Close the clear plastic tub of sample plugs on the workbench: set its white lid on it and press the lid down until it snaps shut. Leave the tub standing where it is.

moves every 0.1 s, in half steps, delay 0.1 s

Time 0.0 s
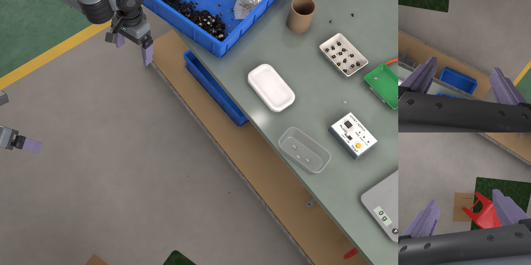C568 R394788357530594516592476468094e316686312 L460793429498598483420509560094e382745467

hold
B504501500
B513503500
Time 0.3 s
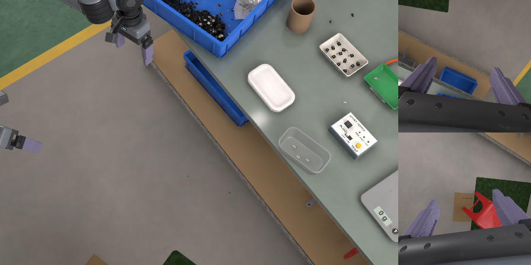C568 R394788357530594516592476468094e316686312 L460793429498598483420509560094e382745467

B525506500
B538508500
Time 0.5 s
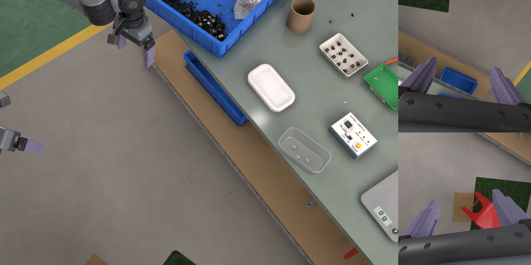C568 R396788355530594516592476468094e318686310 L462793427498599483420509560094e384745466

B548510500
B555512500
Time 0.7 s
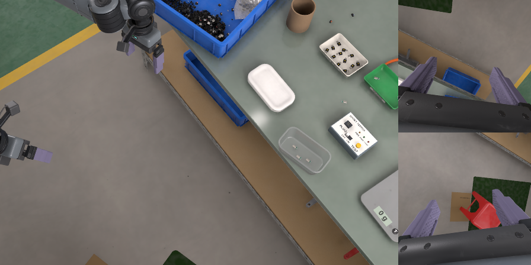C568 R403788349530594516592476468094e324686305 L470793420498598483420509560094e390745461

B559513500
B560513501
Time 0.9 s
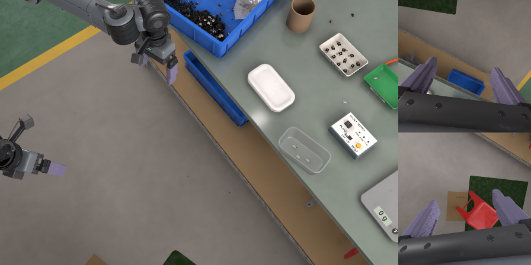C568 R413788340530594516592476468094e334686297 L480793412498598483420509560094e399745452

B558513501
B554512500
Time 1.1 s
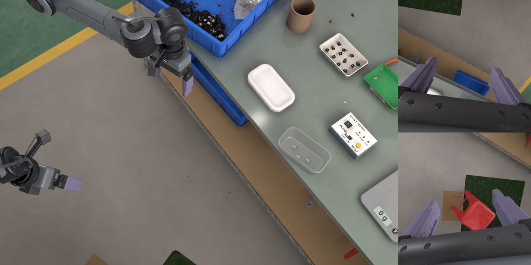C568 R427788329530594516592476468094e349686284 L493792401498598483420509559094e414745439

B548511500
B539509500
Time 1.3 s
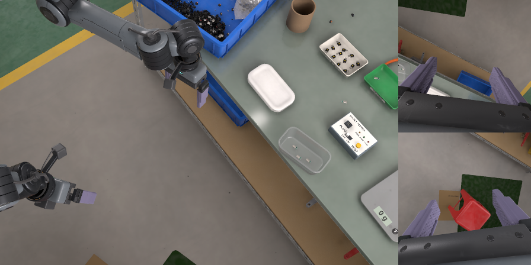C568 R433788323530594516592476468094e354686280 L500792395498598483420509559094e419745435

B527506500
B515503500
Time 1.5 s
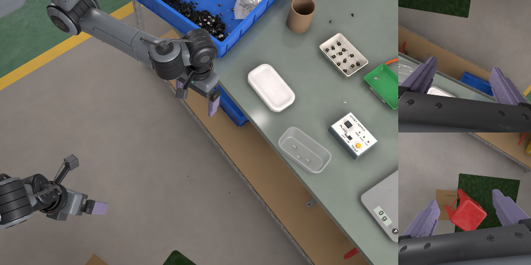C568 R440788318530594516592476468094e361686274 L506792389499598483420509559094e426745429

hold
hold
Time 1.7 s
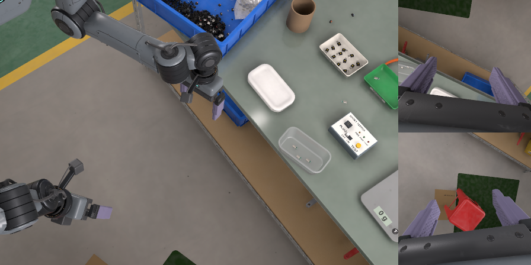C568 R442788316530594516592476468094e364686271 L508792388498598483420509559094e430745427

hold
hold
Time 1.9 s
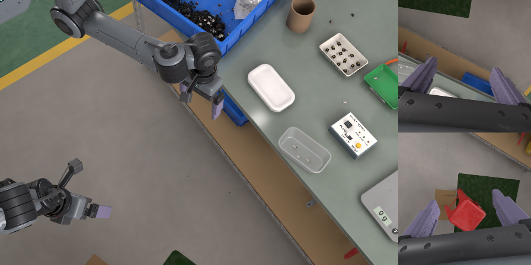C568 R441788317530594516592476468094e364686271 L507793388498599483420509559094e429745427

hold
hold
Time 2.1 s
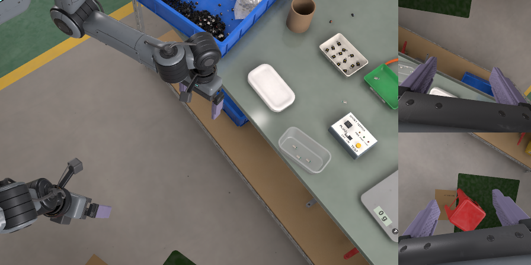C568 R441788317530594516592476468094e364686271 L507793388498598483420509559094e429745427

hold
L506500504497496499460
L513500509497492499460
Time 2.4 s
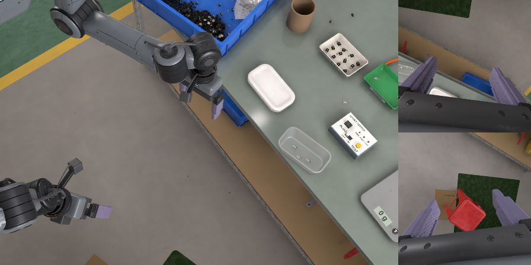C568 R441788317530594516592476468094e364686271 L507793388498598483420509559094e429745427

L522498516495484498460
L532496524491478496460
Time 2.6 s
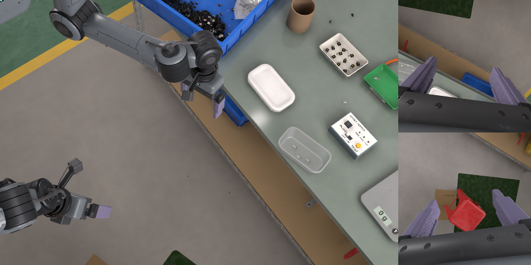C568 R441788317530594516592476468094e364686271 L509793390500598481418510556084e429745423

L540496527489472496467
L545498531487468497500
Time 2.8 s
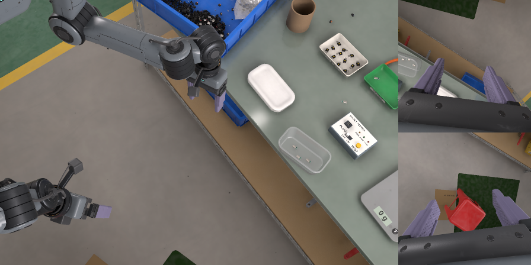C568 R441788317530594516592476468094e364686271 L512792392502598478414513549063e429745420

L547498535487466496500e528494436
L547496535487466496500e538494443
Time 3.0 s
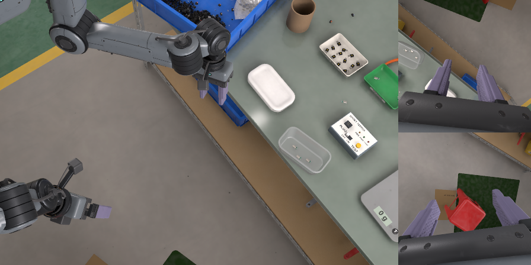C568 R441788317530594516592476468094e364686271 L517792395506596474409516538044e430745413

L547496535486468498500e548492449
L547496535486468498500e555488450
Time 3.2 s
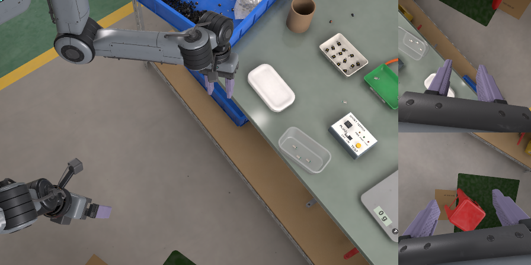C568 R441788317530594516592476468094e364686271 L522791399512594469405520524044e435744406

L548496534484468499500e559486452
L548496534484470499500
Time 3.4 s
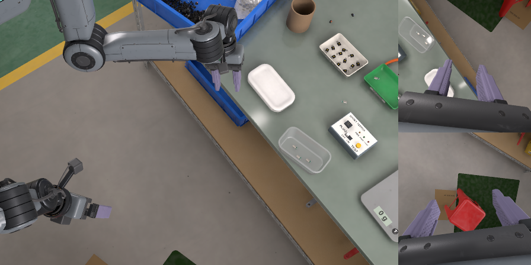C568 R441788317530594516592476468094e364686271 L528791403516592465403521511044e441742400

L547496535482470500500
L547496535480470501500
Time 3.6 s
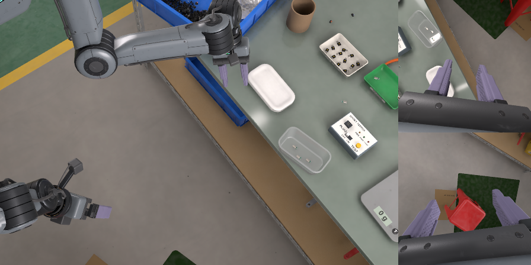C568 R441788317530594516592476468094e364686271 L533791406520590461402522498044e448741395

L547494535481470503500
L547494535481470503500
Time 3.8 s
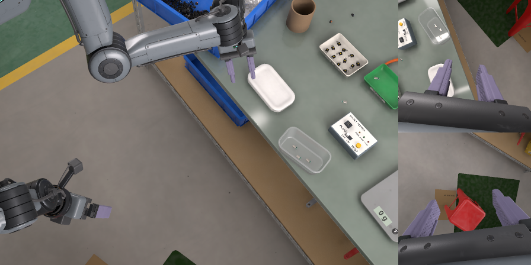C568 R441788317530594516592476468094e364686271 L538790410525587457403521485044e455738392

L547496535479470504500
L547494535478472505500
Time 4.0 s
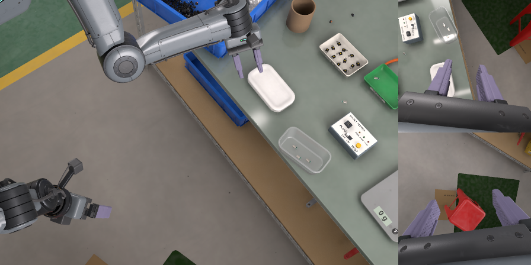C568 R441788317530594516592476468094e364686271 L543790414529584453405518473044e463736391

L545494536478474505500
L545494536478474505500
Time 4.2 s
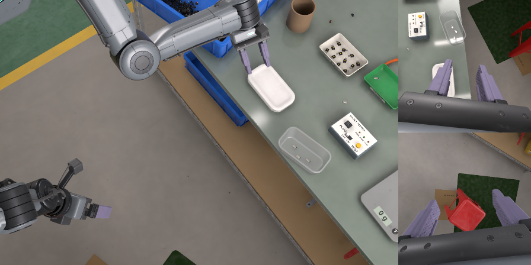C568 R441788317530594516592476468094e364686271 L548789418533580450409513461044e471733392

L542494530479476504500
L536496527484480504500
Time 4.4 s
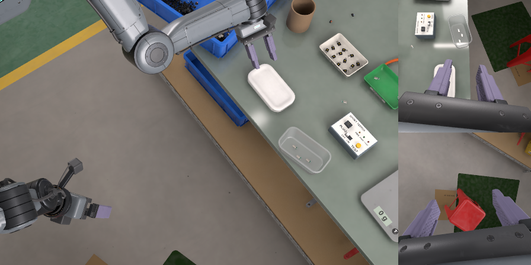C568 R441788317530594516592476468094e364686271 L553789422537576446413508451044e479730395

L523498520488486504500
L515498512492490502500
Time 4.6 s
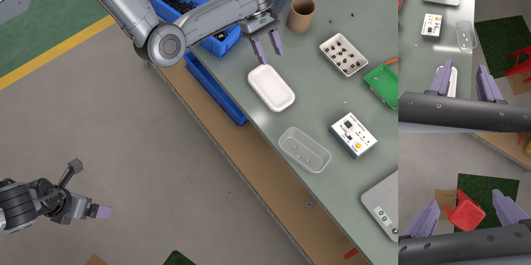C568 R441788317530594516592476468094e364686271 L558788424540572444417503444044e485727397

hold
hold
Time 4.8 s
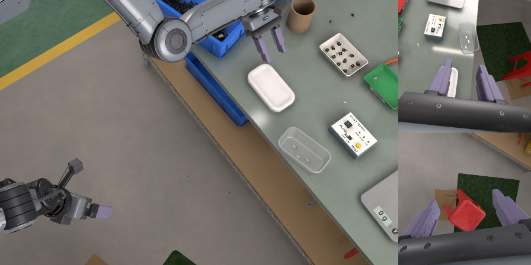C568 R441788317530594516592476468094e364686271 L559788426542571443419500441044e487726398

hold
hold
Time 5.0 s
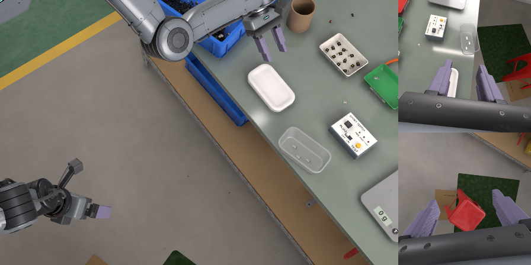C568 R441788317530594516592476468094e364686271 L560788426542571443420500441044e488726398

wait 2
R500502500 L500502500
R500510500e500510500 L500510500e498510496
R500522500e500522500 L500520500e497522495
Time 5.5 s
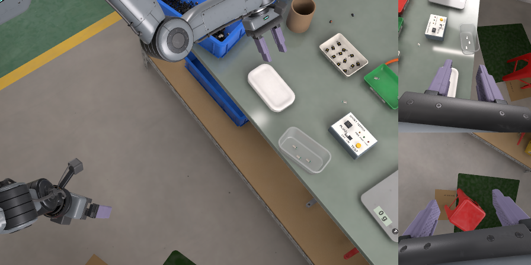C568 R441789317530594516592476468094e364687271 L560788426542571443419500441044e488726397

R498532501e500532500 L500532500e497534499
R500538500e500538500 L501540502e500538500
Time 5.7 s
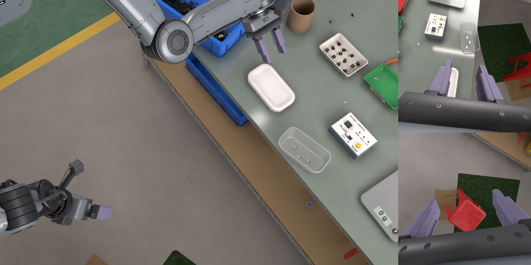C568 R441791317530594516592476468094e364689271 L560790426542571443419500441044e487728397

R500546500e501544502 L501548502e504538500
R500550500e501546502 L500550500e506536499
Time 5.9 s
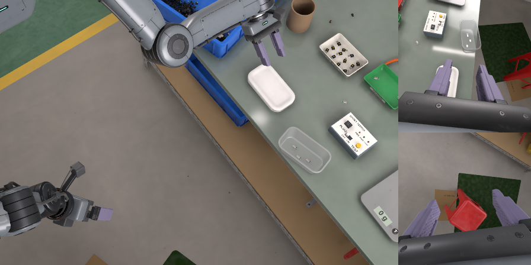C568 R441795317530594516592476468094e364693271 L560795426542571443419500441044e488732397

R500548500e501546502 L500546500e504538498
R500542500e500542500 L500542500e500540500
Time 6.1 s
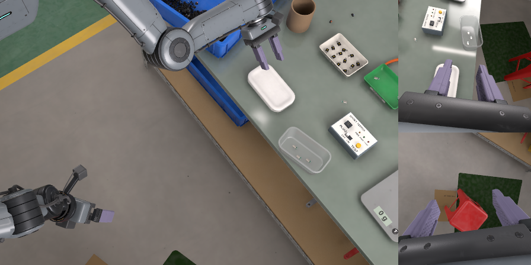C568 R441801317530594516592476468094e364698272 L560801426542571443419500441044e488736397

R500540500e500540500 L499540498e500540500
R500538500e500538500 L500538500e500540500
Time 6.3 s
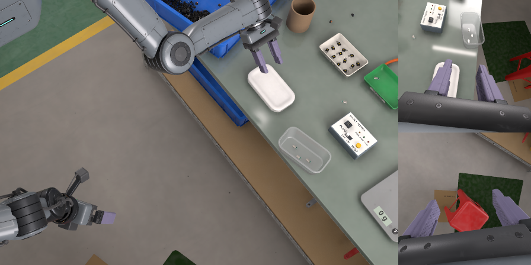C568 R441806317530594516592476468094e364703272 L560805426542571443419500441044e488741397

R500538500e500540500 L500538500e500540500
R500538500e500540500 L500538500e497542499
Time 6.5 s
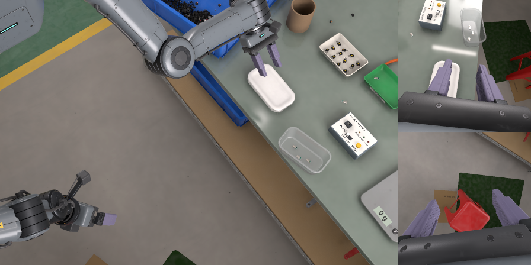C568 R441810317530594516592476468094e364707272 L560810426542571443419500441044e488745397

R500540500e500540500 L500540500e499542498
R500540500e500540500 L500542500e500540500
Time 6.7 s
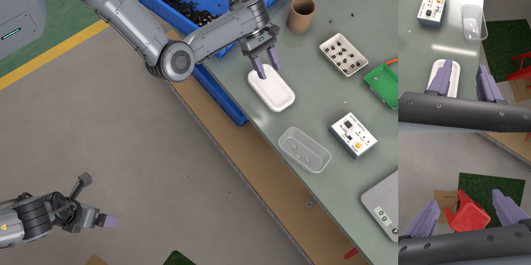C568 R441816317530594516592476468094e364714272 L560815426542571443419500441044e488752397

R500542500e500542500 L500542500e503540501
R500542500e500542500 L500540500e500540500
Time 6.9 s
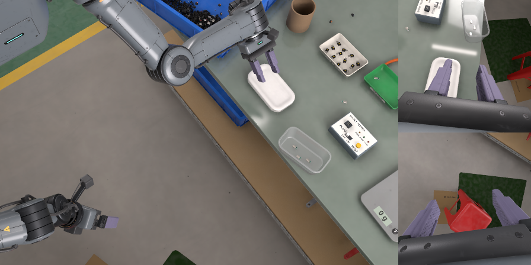C568 R441819317530594516592476468094e364716272 L560819426542571443419500441044e488754397

R500538500e500540500 L500538500e500540500
R500536500e500538500 L500538500e498540501
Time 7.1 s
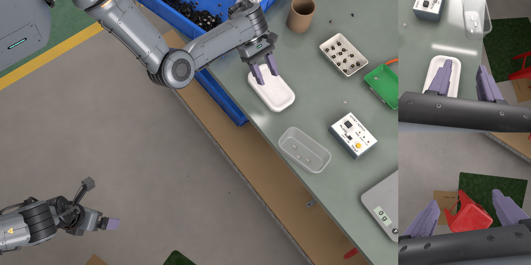C568 R441825317530594516592476468094e364723272 L560824426542571443419500441044e488761397

R500538500e500538500 L500538500e498542501
R500542500e500540500 L500542500e500540500
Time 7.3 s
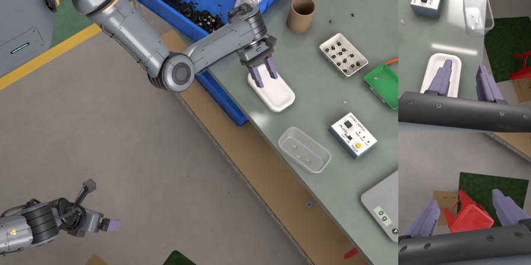C568 R441829317530594516592476468094e364727272 L560829426542571443419500441044e488765397

R500540500e500540500 L500542500e500540500
R500538500e499538498 L500536500e497542499
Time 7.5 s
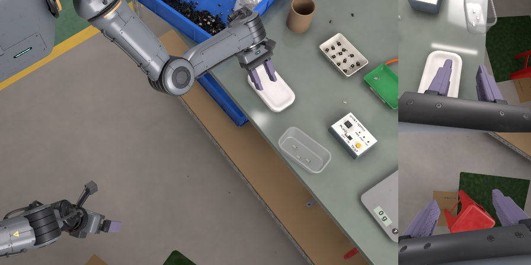C568 R441833317530594516592476468094e364730272 L560832426542571443419500441044e488767397

R500530500e498534496 L500528500e493546499
R500518500e498524496 L500520500e494536501
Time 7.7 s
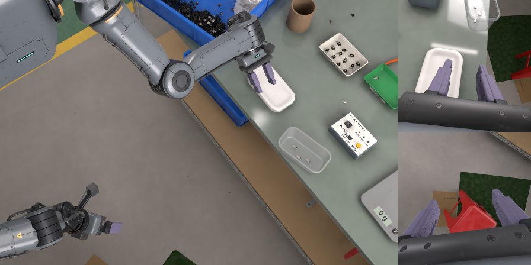C568 R441837317530594516592476468094e364734272 L560836426542571443419500441044e488772397

R500508500 Le496516502
R502502499
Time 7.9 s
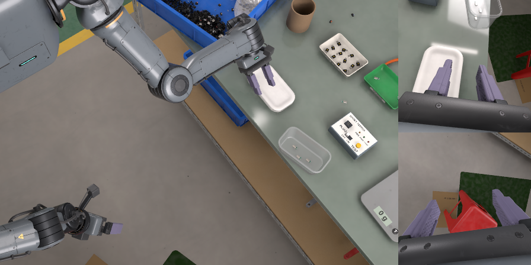C568 R441839317530594516592476468094e364737271 L560839426542571443419500441044e487777397

hold
hold
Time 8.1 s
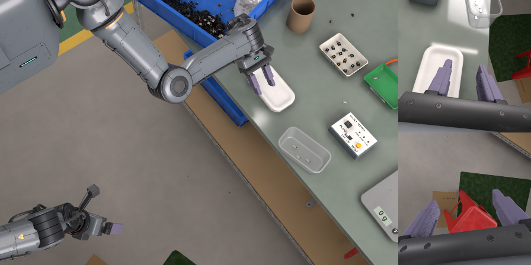C568 R441839317530594516592476468094e364737271 L560839426542571443419500441044e487777397

hold
L503512501497500499500
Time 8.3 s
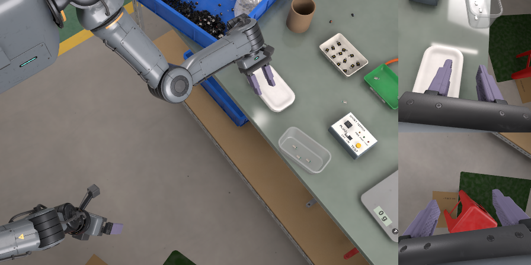C568 R441839317530594516592476468094e364737271 L560839426542571443419500441044e487777397

L506526499496498497500
L510538497496498496500
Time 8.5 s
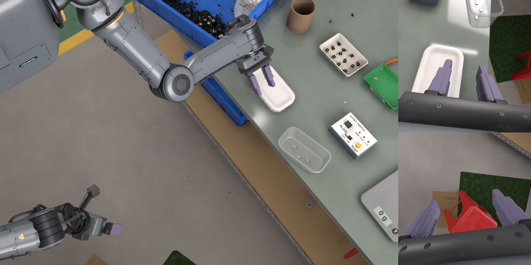C568 R441839317530594516592476468094e364737271 L560841426542570443420500441044e488776397

L512548496494500496500
L508542498495500498500
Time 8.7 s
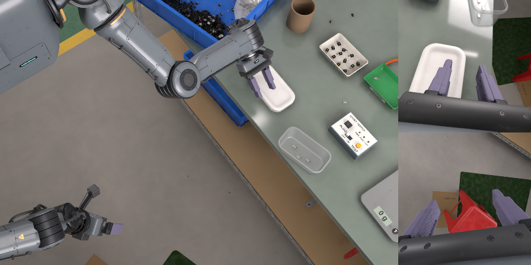C568 R441839317530594516592476468094e364737271 L562847426544567441420500440044e494772399

L504530498
L501518497499498498500
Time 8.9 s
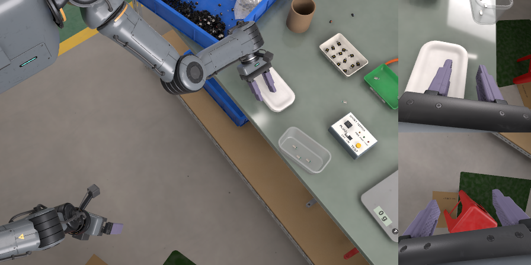C568 R441839317530594516592476468094e364737271 L562850426544566440420499440044e496770400

L501510497
hold
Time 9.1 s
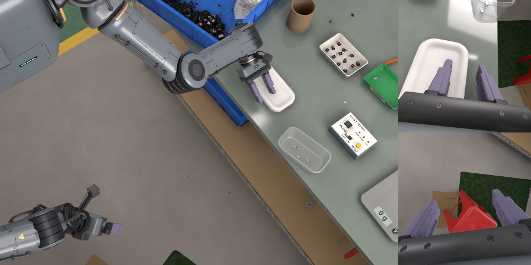C568 R441839317530594516592476468094e364737271 L562851425545566440420500440044e497770400

hold
hold
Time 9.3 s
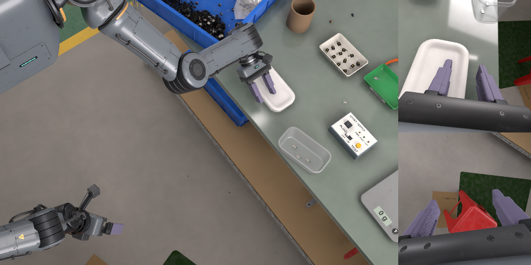C568 R441839317530594516592476468094e364737271 L562851425546566440420500439044e497770400

L500502500501500502460
L500502500501500502460
L498502501500500500460
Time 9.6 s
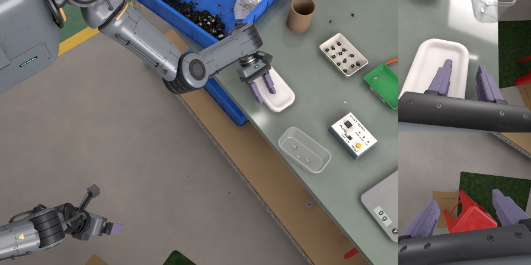C568 R441839317530594516592476468094e364737271 L562851425545566440420500440044e497770400

hold
hold
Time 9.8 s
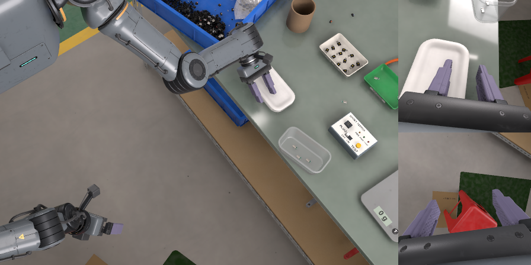C568 R441839317530594516592476468094e364737271 L562851425546566440420500440044e497770400

L500502500501500502471
hold
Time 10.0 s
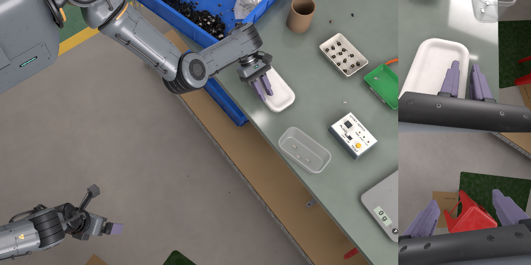C568 R441839317530594516592476468094e364737271 L562851425546566440420500439015e497770400

hold
hold
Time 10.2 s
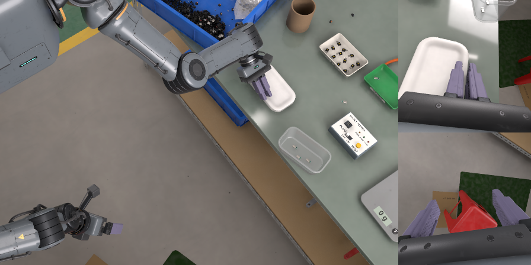C568 R441839317530594516592476468094e364737271 L562851425545566440420500440011e497770400

hold
L499496498
L501488497
L504472494
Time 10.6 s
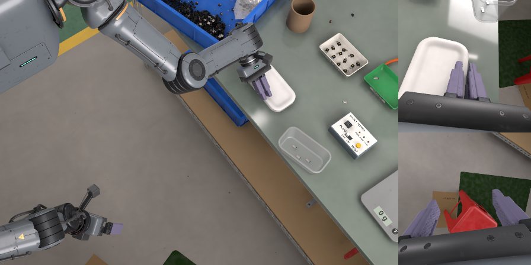C568 R441839317530594516592476468094e364737271 L562851425545566440420500439011e497770400

L507454487499498498500
L508438476498496496500
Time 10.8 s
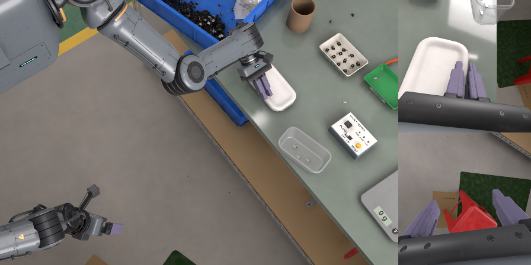C568 R441839317530594516592476468094e364737271 L563848425545567441420500439011e496770399

L512428467498494496500
L518434455498494496500
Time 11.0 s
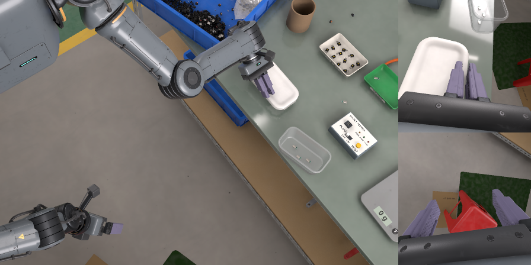C568 R441839317530594516592476468094e364737271 L563841423547566441422501438011e494770394

L523446444498494496500
R500500500 L527464430498492496500
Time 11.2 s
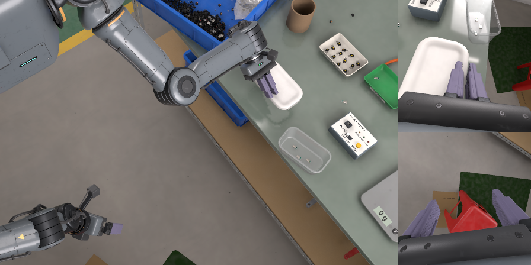C568 R441839317530594516592476468094e364737271 L565834418549565442423501436011e492769389

L531482419498492496500
L533494414498492496500
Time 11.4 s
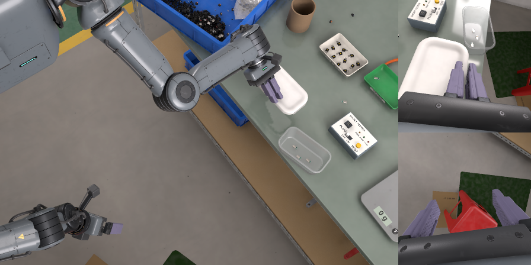C568 R441839317530594516592476468094e364737271 L569829408553564443426502433011e495759379

L534500411500492496500
L534502411500492496500
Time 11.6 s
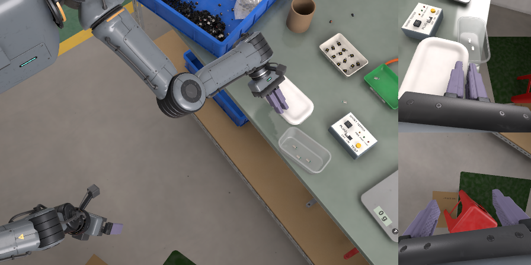C568 R441839317530594516592476468094e364737271 L573829398555562444428503431011e498747373

L534504411501490497500
L534502411501490497500
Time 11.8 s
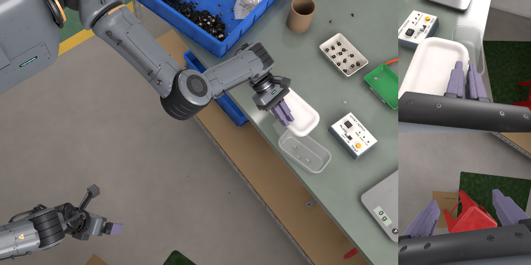C568 R441839317530594516592476468094e364737271 L575829391557561445429504430011e499742371

L532500412500490496500
L527502421500492496500e495464480
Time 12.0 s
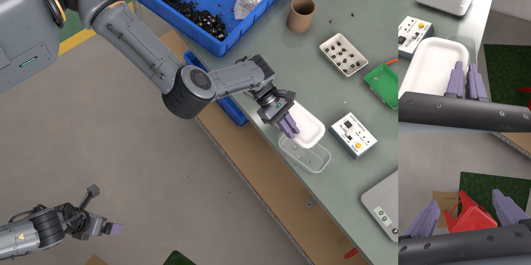C568 R441839317530594516592476468094e364737271 L579830381560561448432504427011e501734369

L523502435500494496500e482490478
L515500454499496498500e481502480
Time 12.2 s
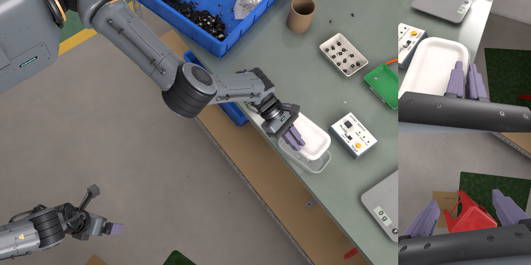C568 R441839317530594516592476468094e364737271 L583830370563559450435506425011e499730365

L509500473500496500500e487504488
L505500488
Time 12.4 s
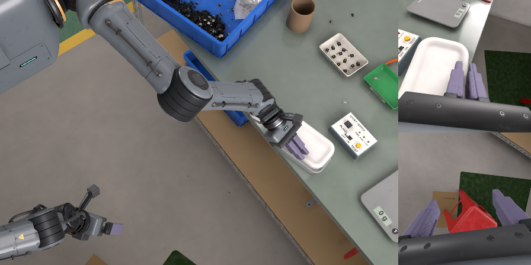C568 R441839317530594516592476468094e364737271 L584830366564559450436506424011e498730365

hold
hold
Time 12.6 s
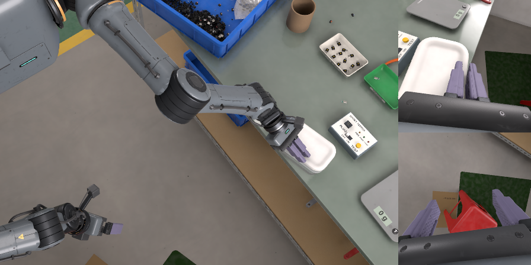C568 R441839317530594516592476468094e364737271 L585830365564559451436506423011e497730364

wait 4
L499502503
hold
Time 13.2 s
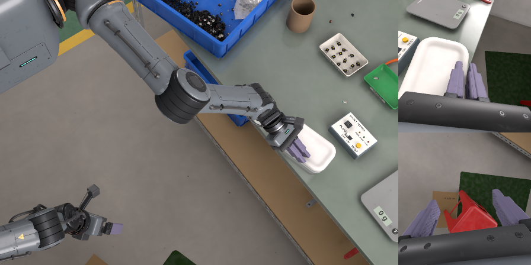C568 R441839317530594516592476468094e364737271 L585830365564559451436506423011e497730364

L500500500
hold
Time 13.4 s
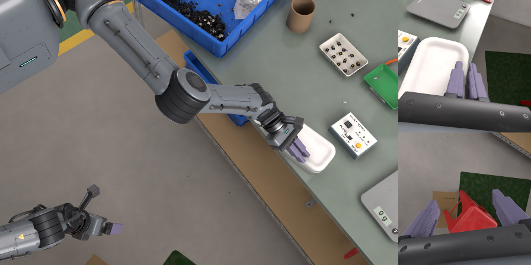C568 R441839317530594516592476468094e364737271 L585830365564559451436506423011e497730364

L500500500499500498500
L500510500496500497500
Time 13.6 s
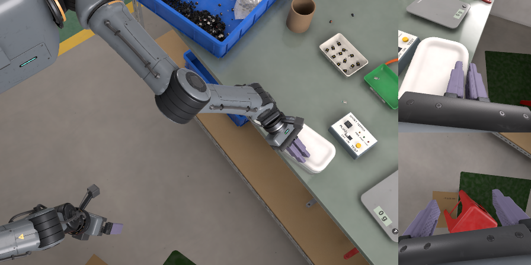C568 R441839317530594516592476468094e364737271 L585830365564559451436506423011e497730364

L498518501496498497500e497520504
L498522501e495524503
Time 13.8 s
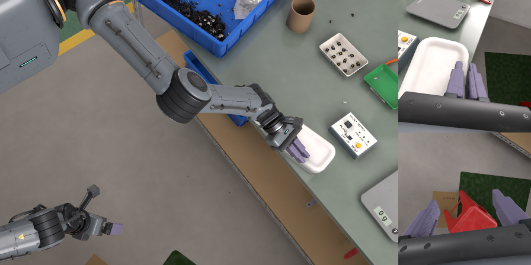C568 R441839317530594516592476468094e364737271 L585832365565557450437505423011e497732365

L499522498e496524504
L503518501e496522504
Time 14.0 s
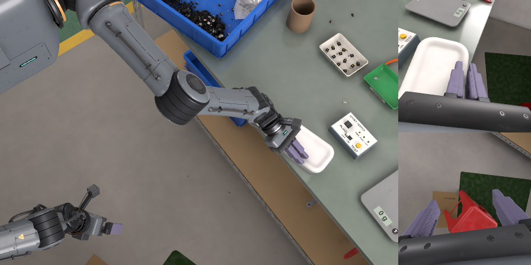C568 R441839317530594516592476468094e364737271 L585834365566557450437505423011e497734365

L501514502e494520501
L499508498e492516497
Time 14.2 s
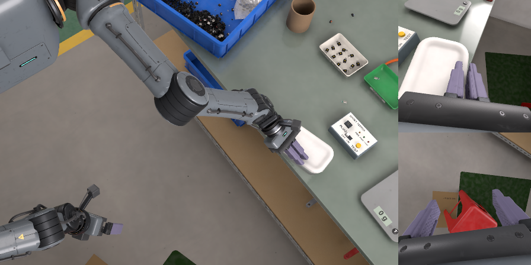C568 R441839317530594516592476468094e364737271 L585836365566557450437505422011e496736365

L503504496e492512497
L505502497500500500500e493514499
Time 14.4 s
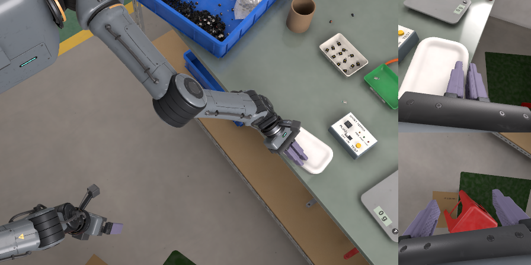C568 R441839317530594516592476468094e364737271 L585837365566557450437505423011e495738365

L507502496e493510499
L504504496502500504500e492510497
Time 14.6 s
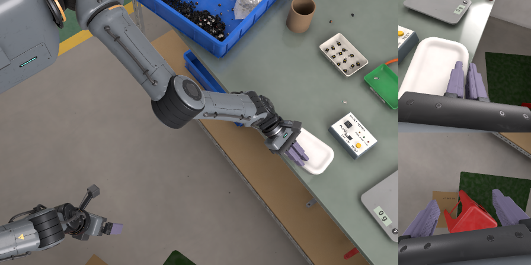C568 R441839317530594516592476468094e364737271 L586837365565557450437505423011e495739365

L504506498505500506500e492510497
L505506502504500504500e496508500
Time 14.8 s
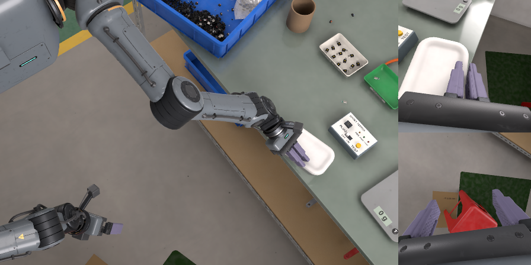C568 R441839317530594516592476468094e364737271 L586838364564559451437505423011e494740365

L507502505502500504500
L505500506497500504500
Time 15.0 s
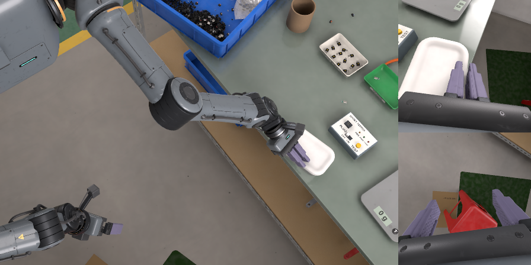C568 R441839317530594516592476468094e364737271 L587838364564561452437505423011e493741365

L505500506494500505500
L503502505492500506500
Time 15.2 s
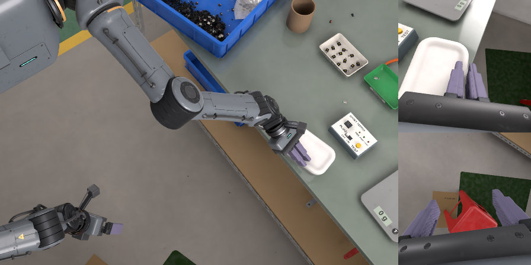C568 R441839317530594516592476468094e364737271 L587838365563561451437503423011e494741365

L502502504492500506500
L501504502494500505500
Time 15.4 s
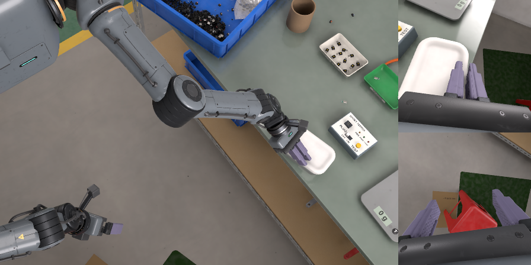C568 R441839317530594516592476468094e364737271 L588838365561561449437498423011e495742367

L504504503496500504500
hold
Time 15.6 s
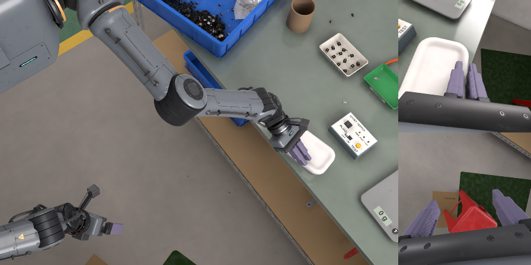C568 R441839317530594516592476468094e364737271 L588839366560561448437496423011e496743368

hold
hold
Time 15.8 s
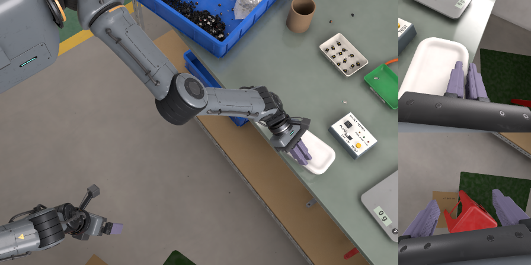C568 R441839317530594516592476468094e364737271 L588839366559561448437495423011e496743369

L497502499498500501511
hold
L500502500500500500500
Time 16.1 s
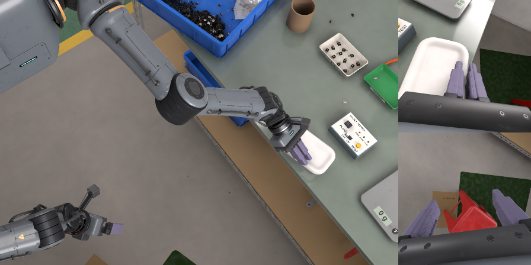C568 R441839317530594516592476468094e364737271 L588839366559561447437494423017e496743369

hold
L498500501
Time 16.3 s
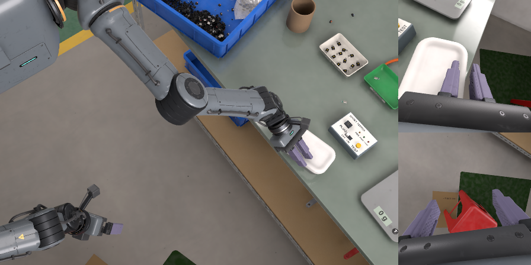C568 R441839317530594516592476468094e364737271 L588839366559561447437495423022e496743369

L499492503505500497500
L503484505511500495500
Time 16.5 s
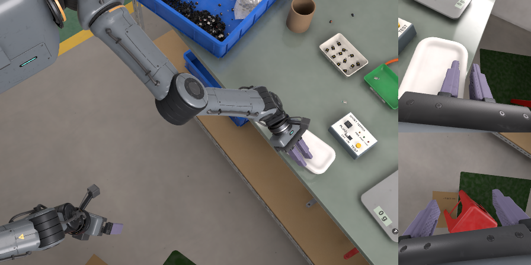C568 R441839317530594516592476468094e364737271 L588839366560561448437495423022e496743368

L509482518506500495500
L514486536500500496500
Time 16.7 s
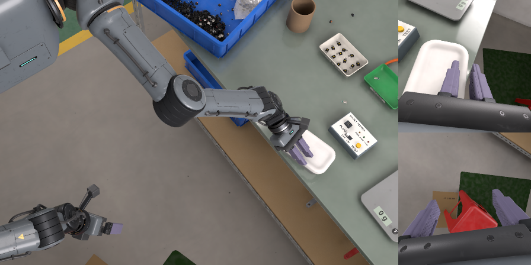C568 R441839317530594516592476468094e364737271 L588837367561561450437500423022e495742367

L515498548498500496500
L515510544496500497500
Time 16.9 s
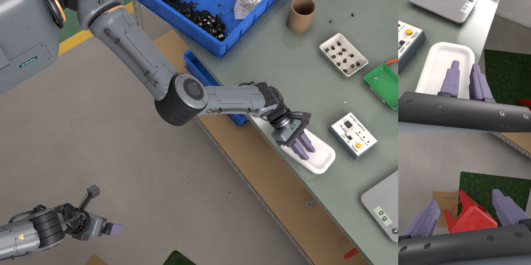C568 R441839317530594516592476468094e364737271 L590836373562560450437500423022e497743369

L510516529
L505518513499500498500
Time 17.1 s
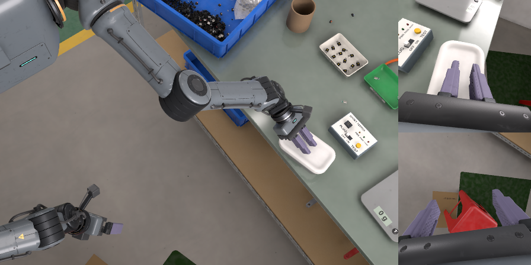C568 R441839317530594516592476468094e364737271 L592837376562559449437500423022e498744371

L502514504
L498512501
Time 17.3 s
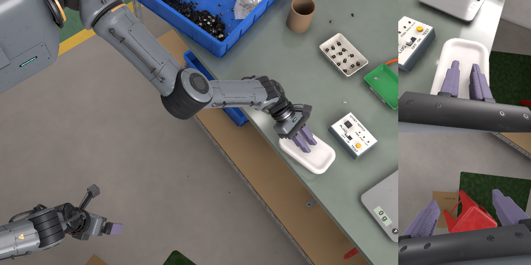C568 R441839317530594516592476468094e364737271 L592839377563559449437500423022e499746373

L497512499
L494516501
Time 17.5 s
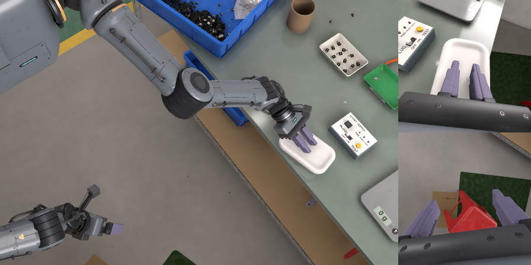C568 R442839317530594516592476468094e364737271 L592839377563558449437500423022e499746374

hold
hold
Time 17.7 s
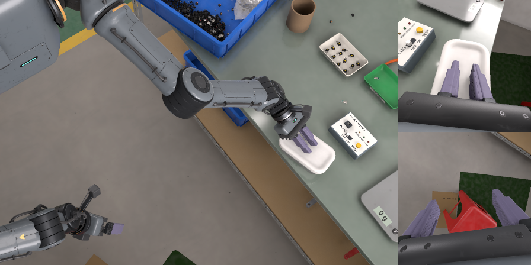C568 R442839317530594516592476468094e364737271 L593839377563557448437500423022e499746374

hold
L493500499
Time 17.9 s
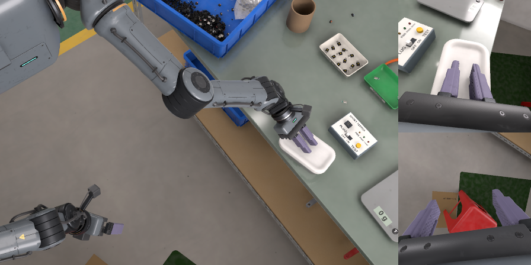C568 R442839317530594516592476468094e364737271 L593839377563557448436500423022e499746374

L493484495
L492478475502500504500
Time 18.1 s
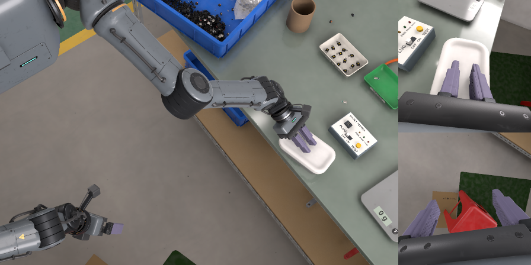C568 R441839317530594516592476468094e364737271 L592839377563558449437500423022e499746373

L490482458502500504500
L486494454504500503500
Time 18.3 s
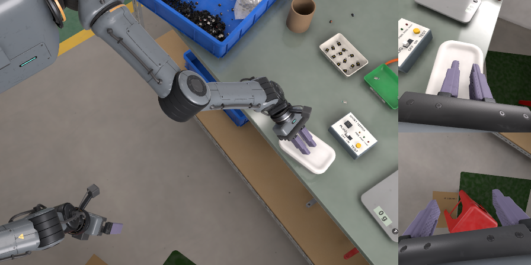C568 R441839317530594516592476468094e364737271 L591836373562559449437500423022e498744371

L484504459504500504500
L489510474
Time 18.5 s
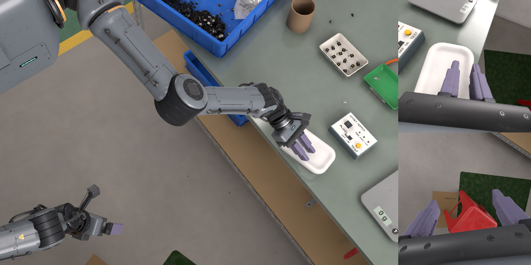C568 R441839317530594516592476468094e364737271 L588836367561561450437500423022e495742366

L498514492
L500514500
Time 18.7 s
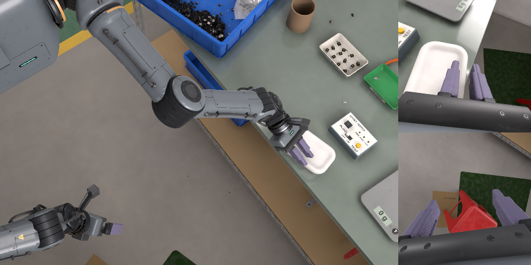C568 R441839317530594516592476468094e364737271 L588837366561562450437500423022e495741366

L500512500
hold
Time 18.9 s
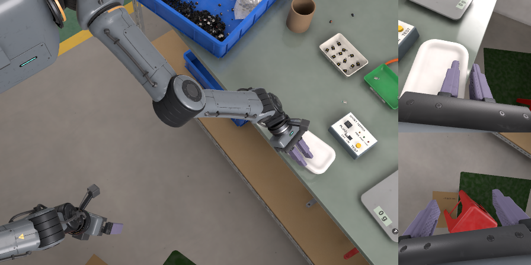C568 R441839317530594516592476468094e364737271 L588839366561562450437500423022e495743367

hold
L500500500500500500478
hold
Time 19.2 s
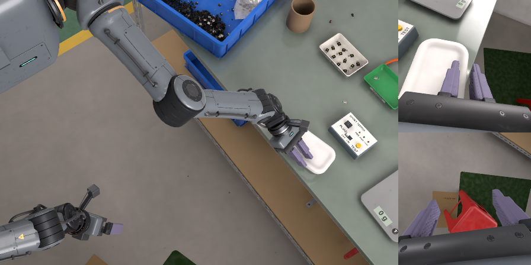C568 R441839317530594516592476468094e364737271 L588839366561562450437500423022e495743367

hold
hold
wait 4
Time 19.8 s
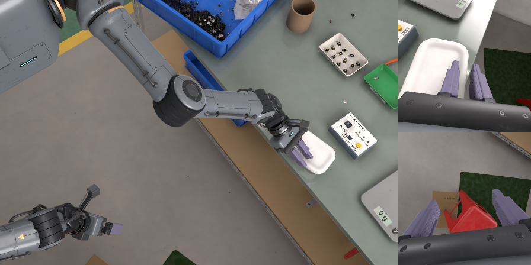C568 R441839317530594516592476468094e364737271 L588839366561562450437500423017e495743367

hold
hold
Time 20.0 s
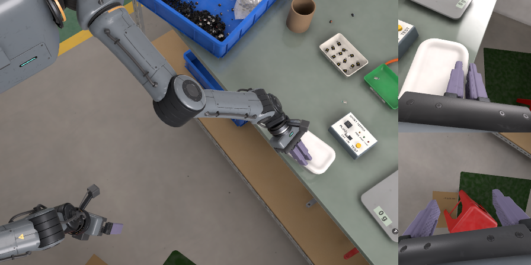C568 R441839317530594516592476468094e364737271 L588839366561562450437500423011e495743367

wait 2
L500496500
L500494500
L500494500
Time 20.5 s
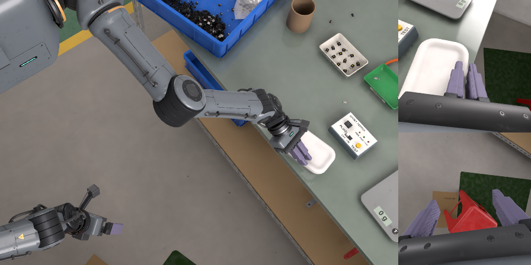C568 R441839317530594516592476468094e364737271 L588839366561562450437500423011e495743367

hold
hold
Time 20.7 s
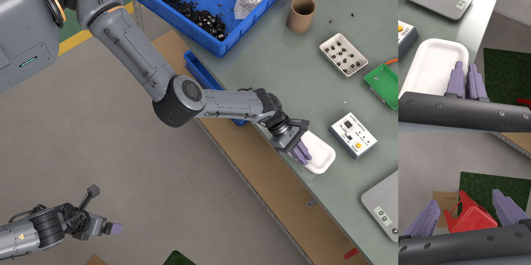C568 R441839317530594516592476468094e364737271 L588838366561562450437500423011e495742367

hold
L500502500
L500506500500500500523
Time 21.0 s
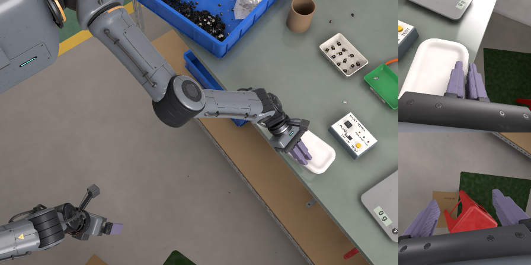C568 R441839317530594516592476468094e364737271 L588838366561562450437500423011e495742367

hold
hold
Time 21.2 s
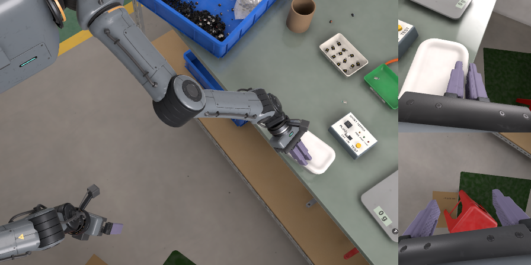C568 R441839317530594516592476468094e364737271 L588839366561562450437500423011e495743367

hold
hold
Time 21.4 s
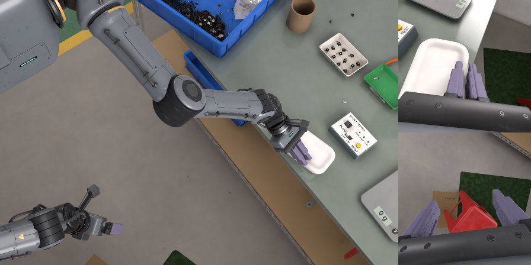C568 R441839317530594516592476468094e364737271 L588839366561562450437500423014e495743367

hold
hold
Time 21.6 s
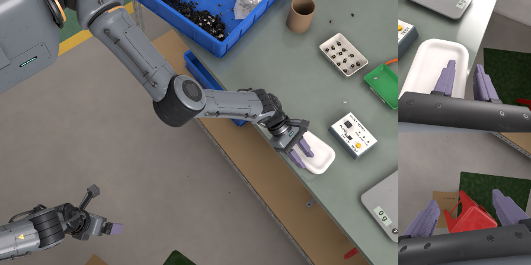C568 R441839317530594516592476468094e364737271 L588839366561562450437500423034e495743367

L500492500
L500478500500500500540
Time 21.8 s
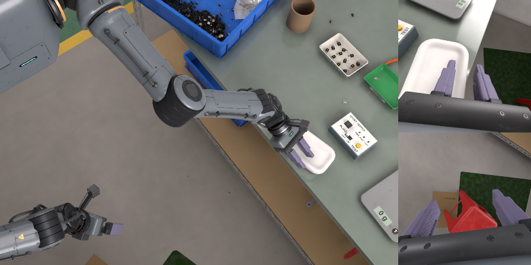C568 R441839317530594516592476468094e364737271 L588839366561562450437500423034e495743367

L497456504501500502540
L494438505502500504540
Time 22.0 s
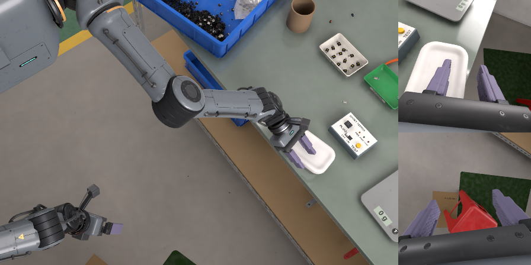C568 R441839317530594516592476468094e364737271 L588835366561562450437500422055e495741366

L492424506504500503532
L490420507504500504500
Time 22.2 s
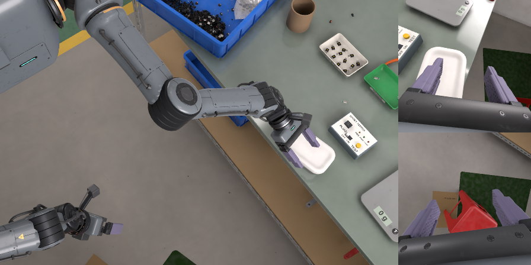C568 R441839317530594516592476468094e364737271 L587828367560563451437500422074e493738363

L491436505
L493460504502502504500
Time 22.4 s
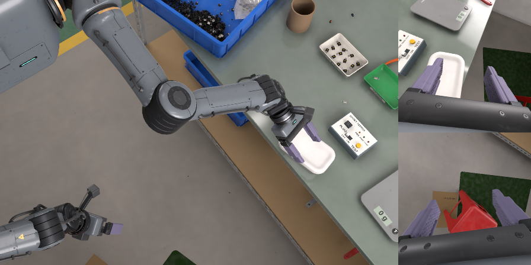C568 R441839317530594516592476468094e364737271 L586819368559565452437500422079e490735359

L497482504
hold
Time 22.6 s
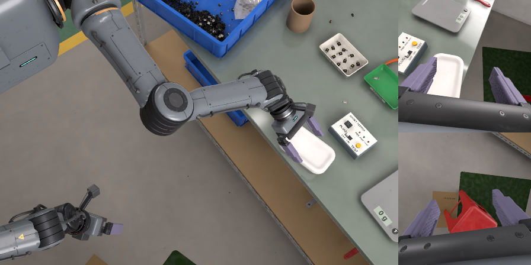C568 R441839317530594516592476468094e364737271 L585816368558566452436500423094e489733358

L500500500
hold
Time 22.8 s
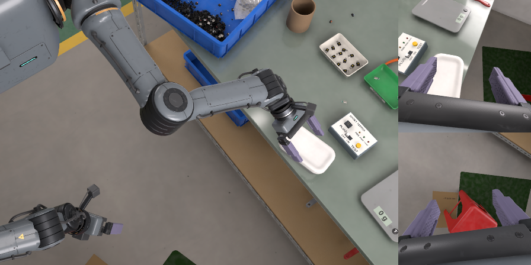C568 R441839317530594516592476468094e364737271 L585815368558566452436500423094e489734358

hold
hold
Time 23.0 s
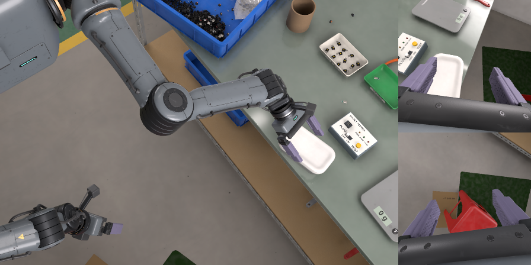C568 R441839317530594516592476468094e364737271 L585815368558566452436500423094e489734358

hold
hold
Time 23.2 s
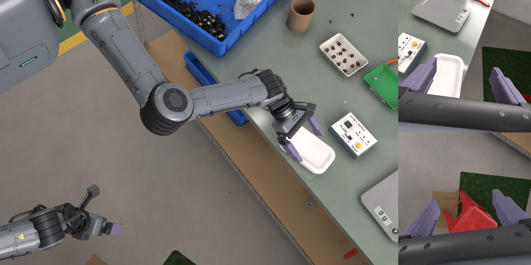C568 R441839317530594516592476468094e364737271 L585815368558566452436500423094e489734358

hold
hold
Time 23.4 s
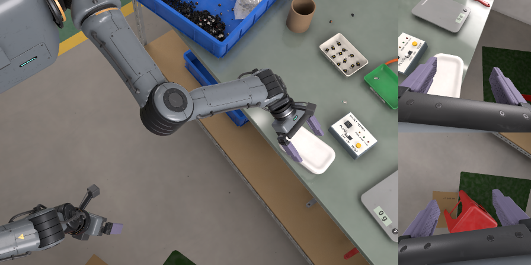C568 R441839317530594516592476468094e364737271 L585815368558566452436500423094e489734358

done
